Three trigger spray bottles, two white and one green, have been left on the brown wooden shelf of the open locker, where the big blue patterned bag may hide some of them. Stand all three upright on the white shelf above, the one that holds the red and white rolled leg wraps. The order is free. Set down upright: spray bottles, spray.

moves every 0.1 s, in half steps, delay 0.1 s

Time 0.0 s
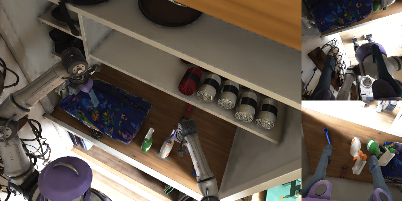C557 R565763350500600500410500544100e584720273 L455692369500600500590500456100e397675330

hold
R500494500 L500494500
R500482500e500482500 L500482500e500482500
R500466500e500464500 L500466500e500464500
R500454500e500456500 L500454500e502458501
R500448500e499456502 L500450500e510456493
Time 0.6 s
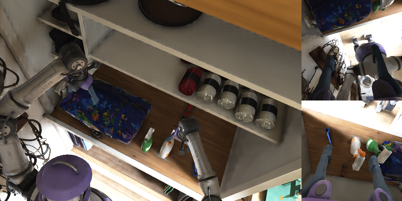C557 R565757350500600500410500544100e584716273 L455686370500600500590500457100e397671330

R500452500e499458502 L500454500e507456493
R500462500e500460500 L501460498e497460500
R500468500e501462498 L500468500e491462509
R500480500e503470500 L499480502e489468505
hold
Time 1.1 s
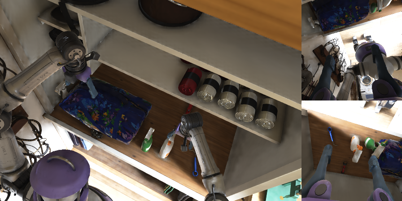C557 R565745350500600500410500544100e584704273 L455675369500600500590500456100e398660330

hold
hold
hold
hold
R485500511507506515474
R471502523517514532500
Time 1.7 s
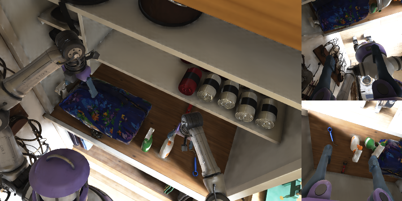C557 R565745350500600500410500544100e584702273 L455675369500600500590500456100e397658330

R461504534522522545500
R452504542525528557500
R445502549525534565500
R443498552521538567500e521546478
R441496554518538567500
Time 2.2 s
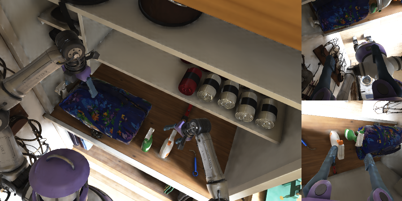C557 R554746360460588524433454557074e589713269 L455675369500600500590500456100e397658330

R443496555514540569500
R446496558511542570500
R448496559508544567500
R451496554509544563500
R458496548510544559500e503536500
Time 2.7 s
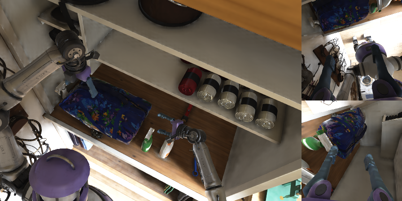C557 R539745376431547556499423564074e593727267 L455675369500600500590500456100e397658330

R466498540509542553500e502528497
R473500535509542546500e501532506
R479502526511540540500
R482502519513540537500
R487506511513540534500
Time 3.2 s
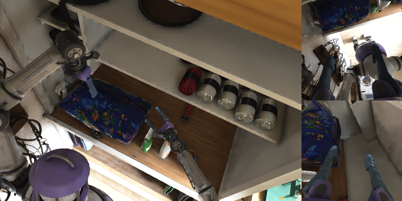C557 R530745387446510584557432545074e593735268 L455675369500600500590500456100e397658330

R491504506513540529500e492528521
R497508500513540527500
R500510493514542525500
R502512484515542523500
R503516475514544525500
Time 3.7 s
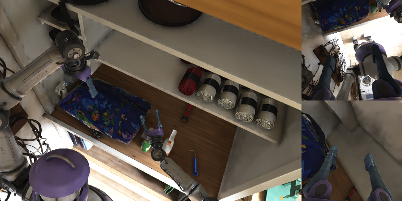C557 R528747387482488598585449510074e591744274 L455675369500600500590500456100e397658330

R510520463513544527500
R513524448513544529500
R521532429513546534500
R531542416512548538500e470570508
R547552413508544537500e477560491
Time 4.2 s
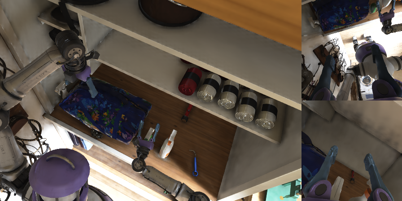C557 R531753375527478594591474468074e583761280 L455675370500600500590500456100e397658330

R559558422503540534500e489550475
R560556440499534526500
R558550458496526516500
R547540472495520511500
R536532481494514508500
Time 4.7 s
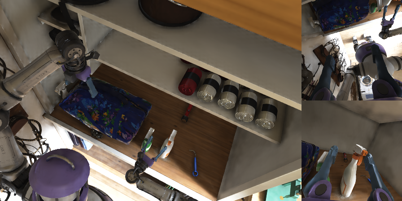C557 R545768356561489578579498438074e581773274 L455675369500600500590500456100e397658330

R519518491496508505500
hold
hold
hold
hold
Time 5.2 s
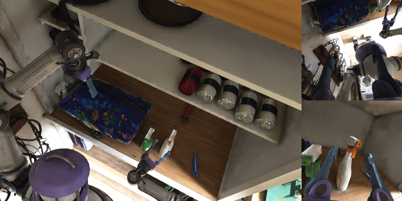C557 R549772353567493574574500433074e581775271 L455675369500600500590500456100e397658330

R517504517
R535510537
R545514547
R547514551
R545512547e506486505
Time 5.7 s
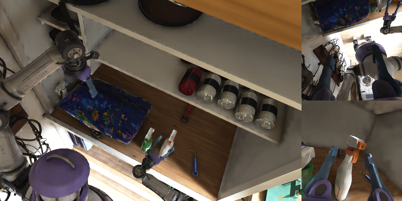C557 R557775361567493574574500433074e582773271 L455675369500600500590500456100e397658330

R536510538e505486506
R528508530
R519506521
R509502511
R502500504
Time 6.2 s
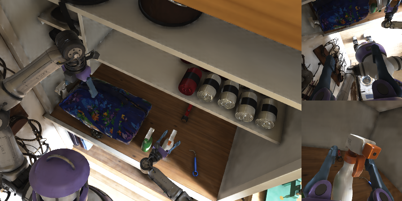C557 R566777370567493574574500433074e583771272 L455675369500600500590500456100e397658330

hold
hold
R500500500501500498460
R500500500501500498460
R500500500500500500460
R500500500500500500460
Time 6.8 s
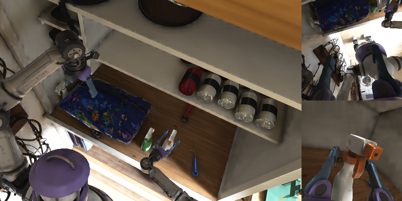C557 R566777370567492574574500433055e583771272 L455675369500600500590500456100e397658330

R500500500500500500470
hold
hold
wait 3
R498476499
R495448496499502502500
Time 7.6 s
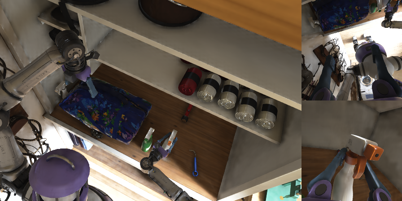C557 R566777370567492574574500433027e583771272 L455675369500600500590500456100e397658330

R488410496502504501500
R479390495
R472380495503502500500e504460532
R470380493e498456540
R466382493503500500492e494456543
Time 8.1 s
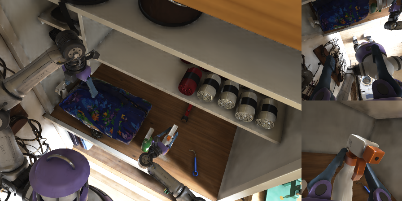C557 R562754369568494573573500431017e584764277 L455675370500600500590500456100e397658330

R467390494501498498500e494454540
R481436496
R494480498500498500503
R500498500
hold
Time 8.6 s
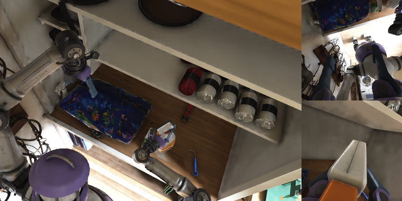C557 R555734368568494573573500432009e583755285 L455675370500600500590500456100e397658330

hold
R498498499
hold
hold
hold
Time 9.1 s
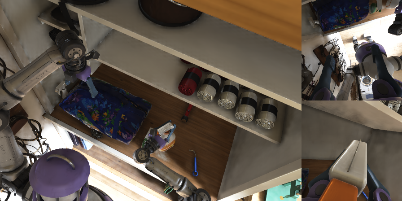C557 R555734368568493573574500432012e583756284 L455675370500600500590500456100e397658330

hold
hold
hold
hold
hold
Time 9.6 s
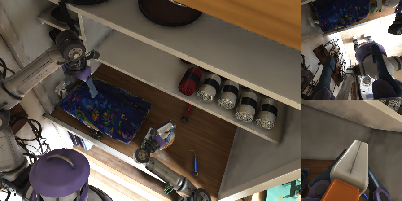C557 R555734368568493573574500432012e583756284 L455675370500600500590500456100e397658330

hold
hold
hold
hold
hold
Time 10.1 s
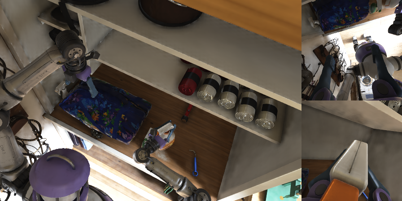C557 R555734368568493573574500432012e583756284 L455675370500600500590500456100e397658330

R500502500
R510522507498496503500
R521546515495490506500
R535570523491486509500
R541586529489482512500
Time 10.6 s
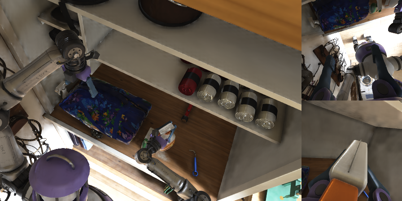C557 R558740370565496576576501435012e585758281 L455675370500600500590500456100e397658330

R541590529489482512500
R536588526489482512500
R528580520493486510500
R518570513495490506500
R508560506
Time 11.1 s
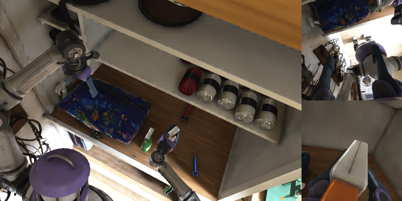C557 R568764377553508585585504447012e588763268 L455675370500600500590500456100e397658330

R502548501496498502500
R498536499
R498524499
R497510498
R498500499
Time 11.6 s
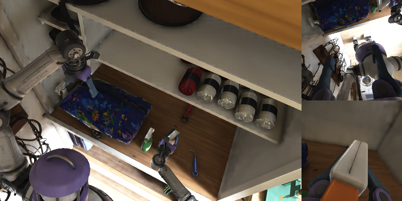C557 R569777378550510586586505449012e587768265 L455675370500600500590500456100e397658330

hold
hold
R500500500500500500500
hold
hold
hold
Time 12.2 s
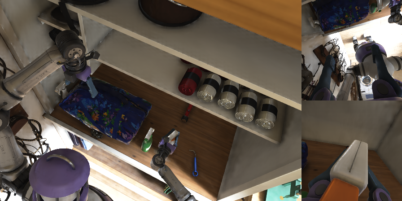C557 R570777378550510586586505449012e587768265 L455675370500600500590500456100e397658330

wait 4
R500500500500500500540
R500500500500500500540
R500498500500500500540
R498498499500500500540
R500498500501500498540
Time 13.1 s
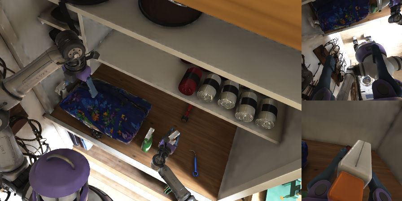C557 R569778378550510586586505449039e587768265 L455675370500600500590500456100e397658330

R500500500500500500524
R500500500
R500500500500500500500
hold
R494502488500502500500
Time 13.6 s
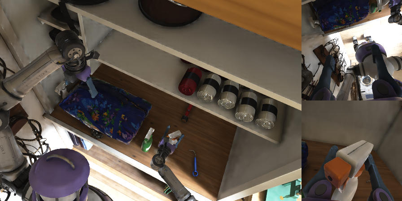C557 R569777378550510586586505449074e587768265 L455675369500600500590500456100e397658330

R484500471498504499500
R482500470504508495500
R490498483508514489500
R493498493509518487500
R496500495511518488500
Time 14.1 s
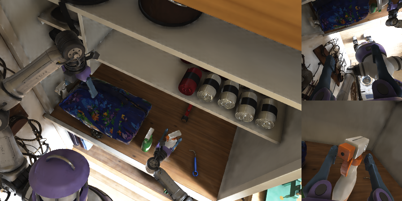C557 R566777373558504582582502442074e586770265 L455675369500600500590500456100e397658330

R496500495510516490500
R498498496507514490500
R498500496505508494500
hold
R500500500
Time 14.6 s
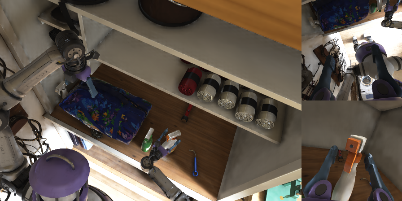C557 R566777372567494574575500433074e581775270 L455675370500600500590500456100e397658330

hold
hold
R507498500500508500500
R517498500500516500500
R517498500500514500500
R510500500500508500500
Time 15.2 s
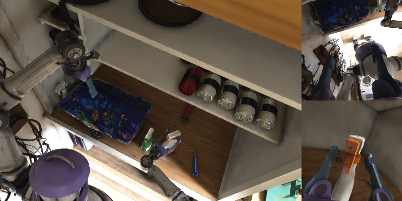C557 R567777372571493570570500429074e580776272 L455675369500600500590500456100e397658330

hold
hold
R500500500500500500460
R500500500500500500460
R500500500500500500460
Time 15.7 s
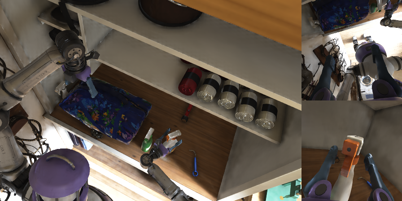C557 R569777372573493568568500427074e580776273 L455675369500600500590500456100e397658330

R500500500500500500460
R500500500500500500477
hold
hold
hold
R497474500
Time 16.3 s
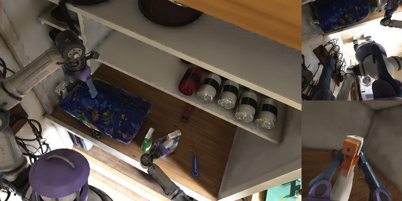C557 R569777372573493568568500426027e580776273 L455675369500600500590500456100e397658330

R494446498
R489410495
R480390490e510462524
R472380487e507458532
R468380487e502460536
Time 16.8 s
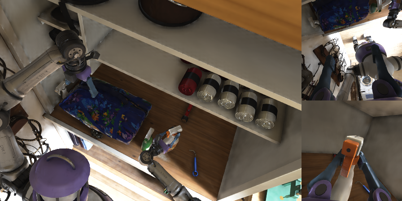C557 R565757370573495568568499427027e581771276 L455675370500600500590500456100e397658330

R467380488504496498500e498458538
R464378492504494498500e499454539
R462380495503490500500e495450541
R458380500503486500500e494446540
R458382504504484498500
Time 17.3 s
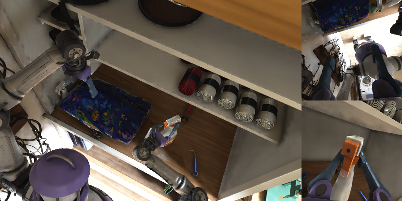C557 R556725368569495572572500431027e581759287 L455675370500600500590500456100e397658330

R457382506504484498500
R455384507501484498500
R455384507501484498500
R458384507503486500500
R459384505503486500500
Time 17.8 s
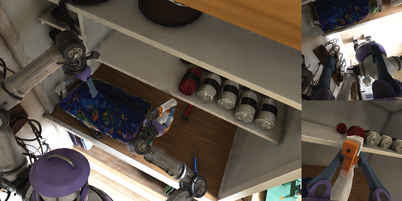C557 R544694370558494582582500442027e576741299 L455675370500600500590500456100e397658330

R458384504501484498500
R458384504501484498500
R461382506503484500500
R462384512503482500500
R466388523501482498500
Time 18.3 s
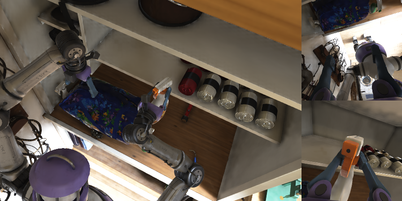C557 R532662372545494589589500455027e566720306 L455675370500600500590500456100e397658330

R475394534501482498500
R490416552503484500500e463462510
R504440570503488500500
R523466588501492498500
R535484599501494498500
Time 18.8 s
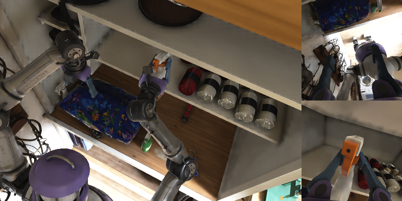C557 R529639387532493595595500468027e555706309 L455675370500600500590500456100e397658330

R540494598
R540496588
R535500572
R530504558
R522510545
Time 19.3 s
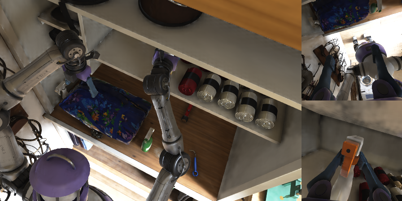C557 R539638411530493595595500470027e548703312 L455675370500600500590500456100e397658330

R517514532
R509514521
R506510512
R502504504
hold
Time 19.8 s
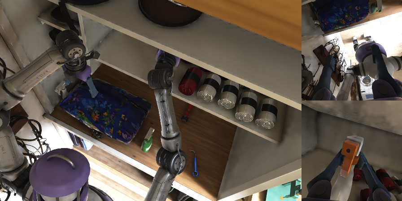C557 R543641418530493595595500470027e545704314 L455675370500600500590500456100e397658330

hold
hold
R500498500
hold
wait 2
R500500497501500498540 L506504499500500497474
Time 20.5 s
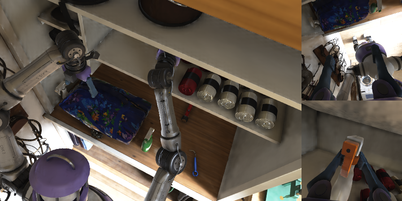C557 R543641418530493595595500470027e545703314 L455675370500600500590500456100e397658330

R500500497500500500540 L517512497499500494500
R500500500500500500540 L547534497498502486500e489514532
R500500500500500500539 L580556496495504477500e483528562
L598570497489502467500e483540579
R500504500 L607576495482498460500e485542576
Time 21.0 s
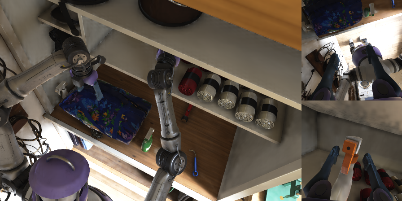C557 R542641418530493595595500470067e545703314 L465682369510599498589490455074e395661337

R496504485 L608578494474494454500e483542564
R491502464 L607576491469490451500e485542558
R484498444 L606574493467482449500e484548557
R476498426 L602572495465478450500e486552557
R471498413 L595570494463476452500e491556557
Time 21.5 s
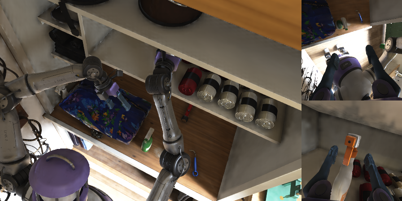C557 R540641411530492595595500470074e550706313 L495703367550584478578445470074e392673355

R473496407 L590566495462472453500e496560556
R491500410497500500500 L582562495463470456500e501564553
R512506418 L574560496463468459500e508570550
R541512426 L568560497464466462500e512574548
R563518429 L560558499465466463500
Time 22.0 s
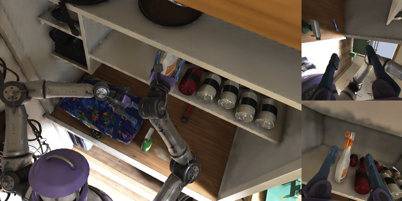C557 R537642386530493595595500470074e561709307 L518721365585546473550415513074e392689369

R572518431 L551556497468464465500
R571518435 L541552498470462466500
R562516441 L531552495469460468500e529618538
R552512449 L522552496468458469500e536628528
R541510460 L513552495469456471500e543634516
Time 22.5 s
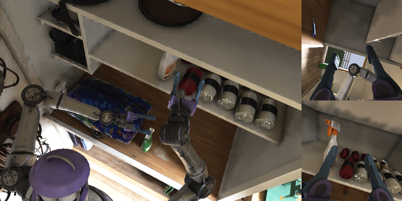C557 R554646368530493595595500470074e576717295 L531736364599510497510415551074e399716381

R534508470 L505554494468456469500e545638503
R519504484 L494556491463452466500e553638489
L484560488458450465500e560638472
R500500500 L474566484455448467500
L470572483451446469500
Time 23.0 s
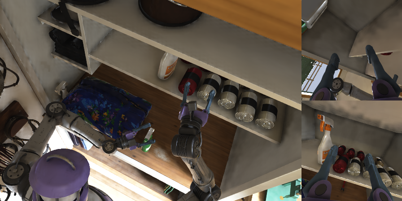C557 R562648361530494595595500470074e581721290 L532752362591488541461441571074e413753380

L469578485451448469500
L474584489454452472500
L481584492459456478500
L491578496466462485500
L500564497475472490500
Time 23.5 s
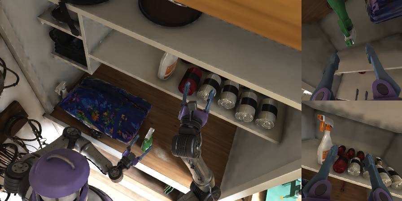C557 R562648361530494595595500470074e581721290 L524773358559496581420488558074e428783361

L501548498483482493500
L501526498491492496500
hold
hold
hold
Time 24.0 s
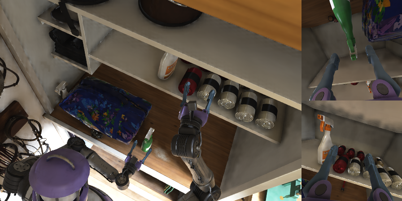C557 R562648361530494595595500470074e581721290 L524784357546505589411500546074e432790352

L511506523
L520512544
L526514556
L528514560500500500500
L526512553
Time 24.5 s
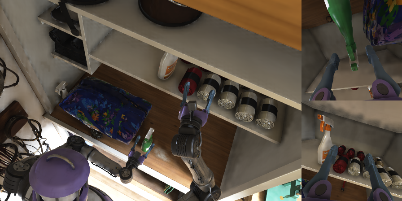C557 R562648361530494595595500470074e581721290 L529786367546505589411500546074e432789353

L522510545
L517508534
L512506524
L506502512
hold
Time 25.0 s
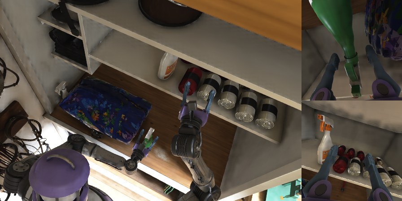C557 R562648361530494595595500470074e581721290 L534789377546505589411500546074e433787355

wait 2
L500500500500500500460
L500500500500500500460
L500500500500500500460
L500500500500500500460
L500500500500500500467
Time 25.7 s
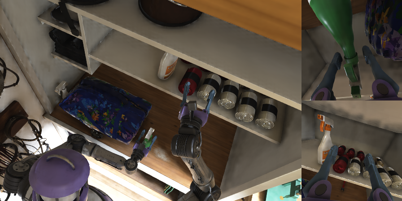C557 R562648361530494595595500470074e581721290 L534789377546505589411500546045e433787355

hold
hold
hold
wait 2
L500476500e504488508
L500448500e507478515
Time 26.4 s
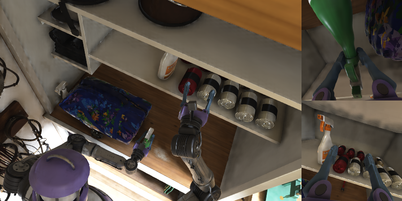C557 R562648361530494595595500470074e581721290 L534789377546506589411500546026e433786355

L497416500500498500500e512470518
L496398499500496500500
L493382503501496498500
L492380504501496498500
L491380506
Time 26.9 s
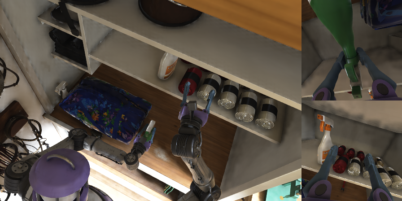C557 R562648361530494595595500470074e581721290 L533763378544506590410499544026e436778359

L489380505501496498500
L486380502
L486382502
L484382506
L481382506500498500500
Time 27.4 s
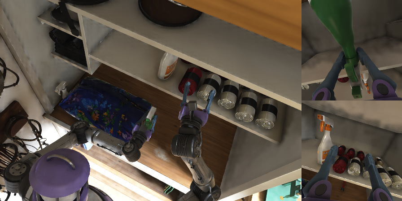C557 R562648361530494595595500470074e581721290 L529731379542506591409500542026e443764364

L481382506
L481382506
L478384506
L475384507
L474382509
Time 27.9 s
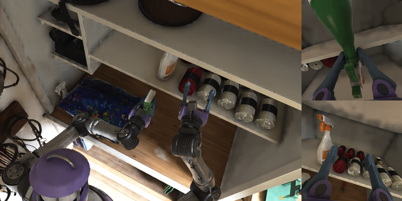C557 R562648361530494595595500470074e581721290 L524699381541507591409499541026e447745366

L474384509
L472386512501502498500
L470386515
L468388524500500500500
L468392534e490432490
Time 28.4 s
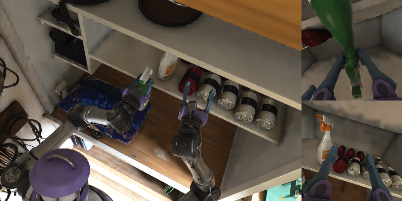C557 R562648361530494595595500470074e581721290 L516667385542507591409500542026e447723365

L474408550
L482428566
L490450586
L496472601500498500500
L501490602
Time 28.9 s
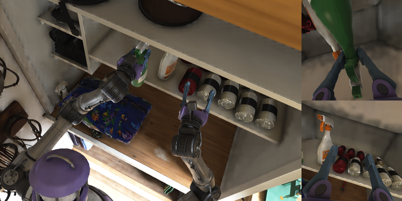C557 R562648361530494595595500470074e581721290 L511647403541507591409500542026e443708364

L505504590
L505514572
L505522558
L507524542
L509524529
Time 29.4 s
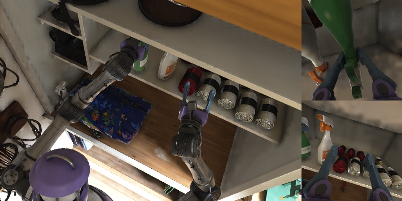C557 R562648361530494595595500470074e581721290 L513650425541507591409500541026e441708365

L507518517
L503512510
L500506503
hold
hold
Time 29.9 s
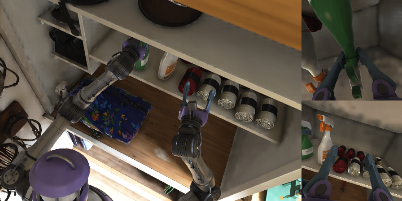C557 R562648361530494595595500470074e581721290 L514653429541507591409500541026e440710367

hold
L502504501497500500529
hold
hold
L500500500500500500500
hold
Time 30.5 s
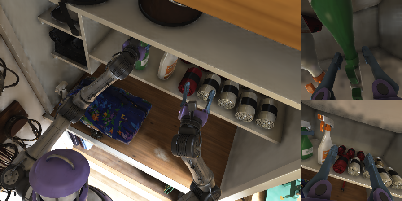C557 R562648361530494595595500470074e581721290 L514654429541508591409500541056e440710367

hold
L495500489
L488498469
L475494445
L464492420e493516510
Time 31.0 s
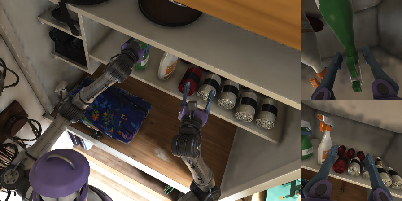C557 R562648361530494595595500470074e581721290 L512654424541508591409500541056e440712367

L453496407498498496500e493520510
L443502405497496488500e492520511
L430516425496490475500e488534516
L421538463490484459500e485558521
L418558500486480443500e485580521
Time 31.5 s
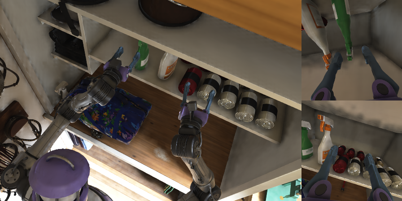C557 R562648361530494595595500470074e581721290 L496655402538503593408514537056e437718371

L413574529487474432500
L412584543487472429500
L412586547485474428500
L413588549485474428500
L415592547485472432500
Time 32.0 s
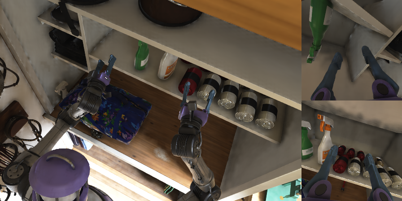C557 R562648361530494595595500470074e581721290 L473676410517498599431572513056e431745376

L414592544485472435500
L414594541485472435500e483590476
L415596540488474435500e486588468
L415596540489474436500e487584463
L415596540489476436500e485578460
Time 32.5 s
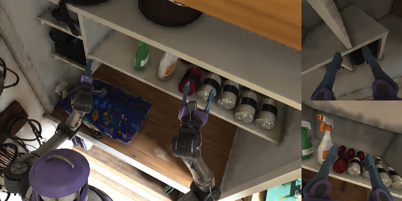C557 R562648361530494595595500470074e581721290 L449702422495508599487599491056e425770370

L418596539491480437500
L419596538493482438500
L422596537496484438500
L425596540498488434500
L426596541500494431500
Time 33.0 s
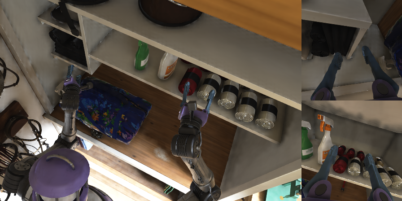C557 R562648361530494595595500470074e581721290 L427729433488521597547587487056e420791358

L426598538503498428500
L427598534504500426500
L431598527503500428500
L436594518501502434500e499530450
R500500500 L443588511498504444500e496522460
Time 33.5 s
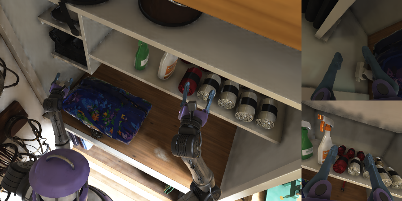C557 R562648361530494595595500470074e581721290 L407756442503524597592537488056e418804341

L454576506495504455500
L463562503496502465500
L472548502496502475500
L484532501496502485500
L494514501499500494500
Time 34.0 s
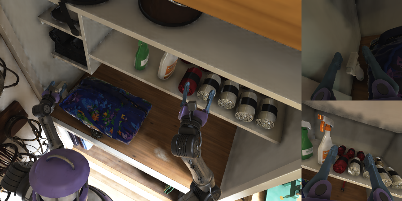C557 R561648361530494595595500470074e581721290 L396774443515524596599501484056e415809333

hold
hold
hold
hold
L498504506500502500487
L498510513
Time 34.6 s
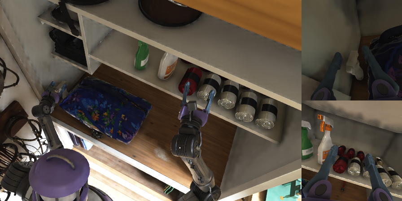C557 R561648361530494595595500470074e581721290 L396775443515523596599500485056e415809332

L496516519500502500500
L495522521497504500500
L497526518
L497528515500502500500
L499528512
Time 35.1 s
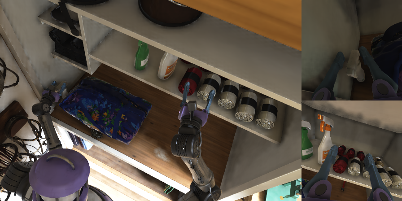C557 R561648361530494595595500470074e581721290 L395779448518525595598500482043e412810334

L498524506
L500522503
L500518500
L500516500500502500500
L500514500
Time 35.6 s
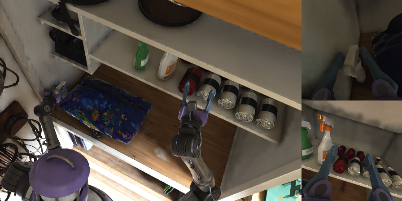C557 R562648361530494595595500470074e581721290 L394786450518524595598500481043e411811332

L500508500
L500502500
hold
hold
L500500500500500500469
hold
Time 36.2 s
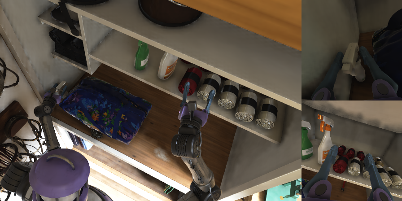C557 R562648361530494595595500470074e581721290 L394788450519524595598500481043e410811331

hold
hold
hold
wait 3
L503476502500496500500e517490514
L505448506500494500500e529482528
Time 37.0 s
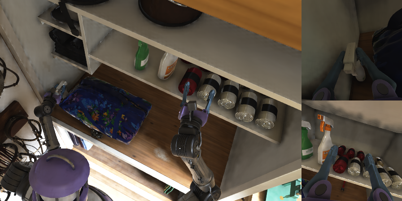C557 R562648361530494595595500470074e581721290 L394788450519524595598500481024e410811331

L509418511501488498500
L512400514501484498500
L511386508503484500500
L507382500503484500500e541450556
L504382488503484500500e539448552
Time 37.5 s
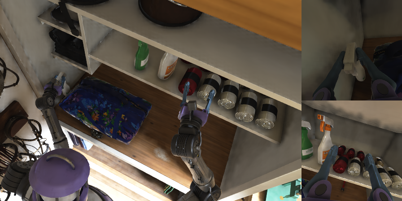C557 R562648361530494595595500470074e581721290 L397766453508525597600500492024e419803343

L503384475503488500500e529448548
L500388466503492500500
L499388460
L504388461
L510388465502506501500
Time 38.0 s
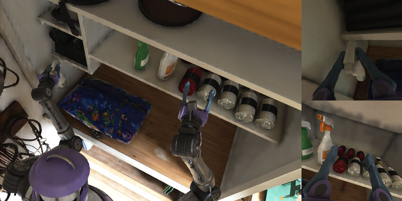C557 R562648361530494595595500470074e581721290 L397735445498524597600500502024e426788357

L518388471502510501500
L522386476503512500500e507408552
L527386480e511404543
L536388481e514406532
L543392482502494501500
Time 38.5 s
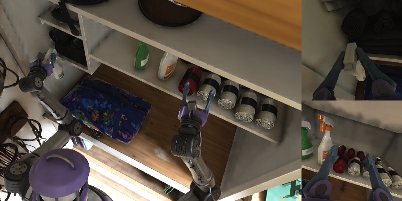C557 R561648361530494595595500470074e581721290 L402704438505524597600500495023e428764372

L548396481503488500500
L558402478503484500500
L567410475503482500500
L579420468503484500500
L589430465503490500500
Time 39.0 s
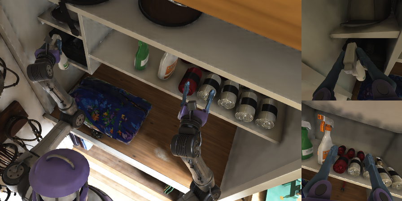C557 R561648361530494595595500470074e581721290 L417676432493523597600500507023e434742374

L596440466
L599448468500504500500
L603454470500510500500
L606454475502514501500
L607452488502516501500
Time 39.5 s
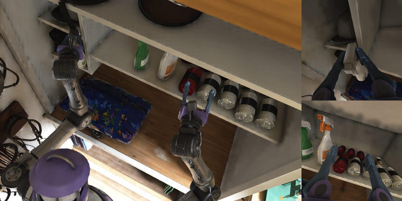C557 R562648361530494595595500470074e581721290 L443660423491523597600500509023e446727367

L605450501503520500500
L601456524503524500500e499450487
L595466543501528498500e478454504
L580482557500526500500e477460505
L564494558500520500500e484470501
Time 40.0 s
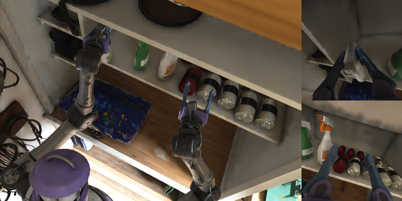C557 R562648361530494595595500470074e581721290 L472648426510523597599500490023e449713361

L544504552500512500500
L526510546502506501500
L515514538
L508518530501502498500
L505516521
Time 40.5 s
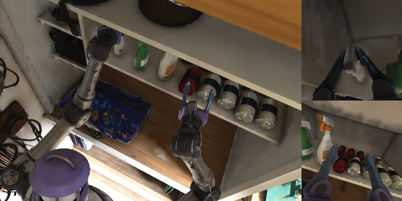C557 R562648361530494595595500470074e581721290 L484650439519523595598500480023e446708361

L502512511
L499506504
hold
hold
hold
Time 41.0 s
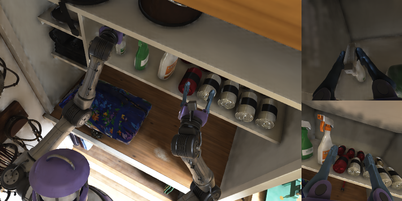C557 R562648361530494595595500470074e581721290 L485653443520523595598500479023e446710362

L500500500500500500536
hold
hold
hold
hold
hold
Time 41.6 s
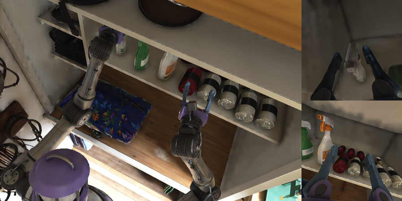C557 R561648361530494595595500470074e581721290 L485652442520523595598500479059e446710362

L498500489
L494500471
L490498449
L485496425e504522505
L482496408e501522506
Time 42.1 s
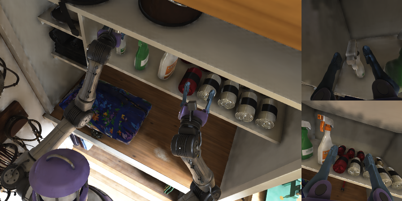C557 R562648361530494595595500470074e581721290 L483652436520522595598499479059e448713362

L480498402
L480502404
L483506414
L487510429
L489510443
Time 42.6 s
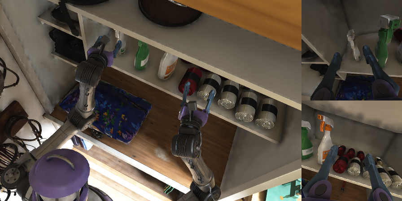C557 R562648361530494595595500470074e581721290 L478652411521522595598499479059e450719362

L491508461
hold
hold
hold
L500500500
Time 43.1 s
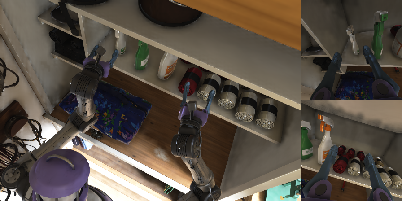C557 R561648361530494595595500470074e581721290 L476654402520522595598500479059e452720361

hold
hold
hold
hold
hold
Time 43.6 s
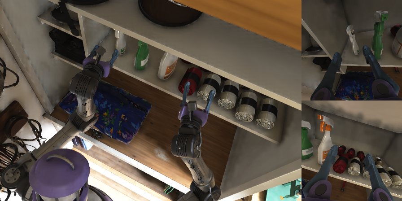C557 R562648361530494595595500470074e581721290 L476654402520523595598500479059e452720361

hold
hold
hold
hold
hold
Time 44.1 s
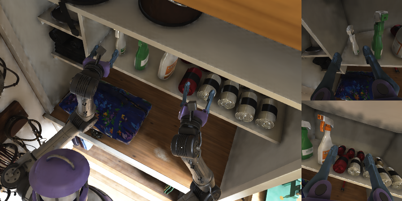C557 R562648361530494595595500470074e581721290 L476654402520523595598500479059e452720361

hold
hold
hold
hold
hold
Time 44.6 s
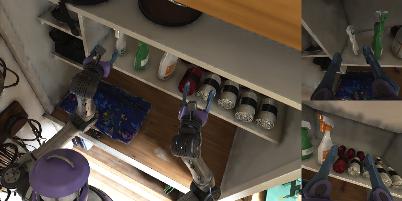C557 R562648361530494595595500470074e581721290 L476654402520523595598500479059e452720361

done
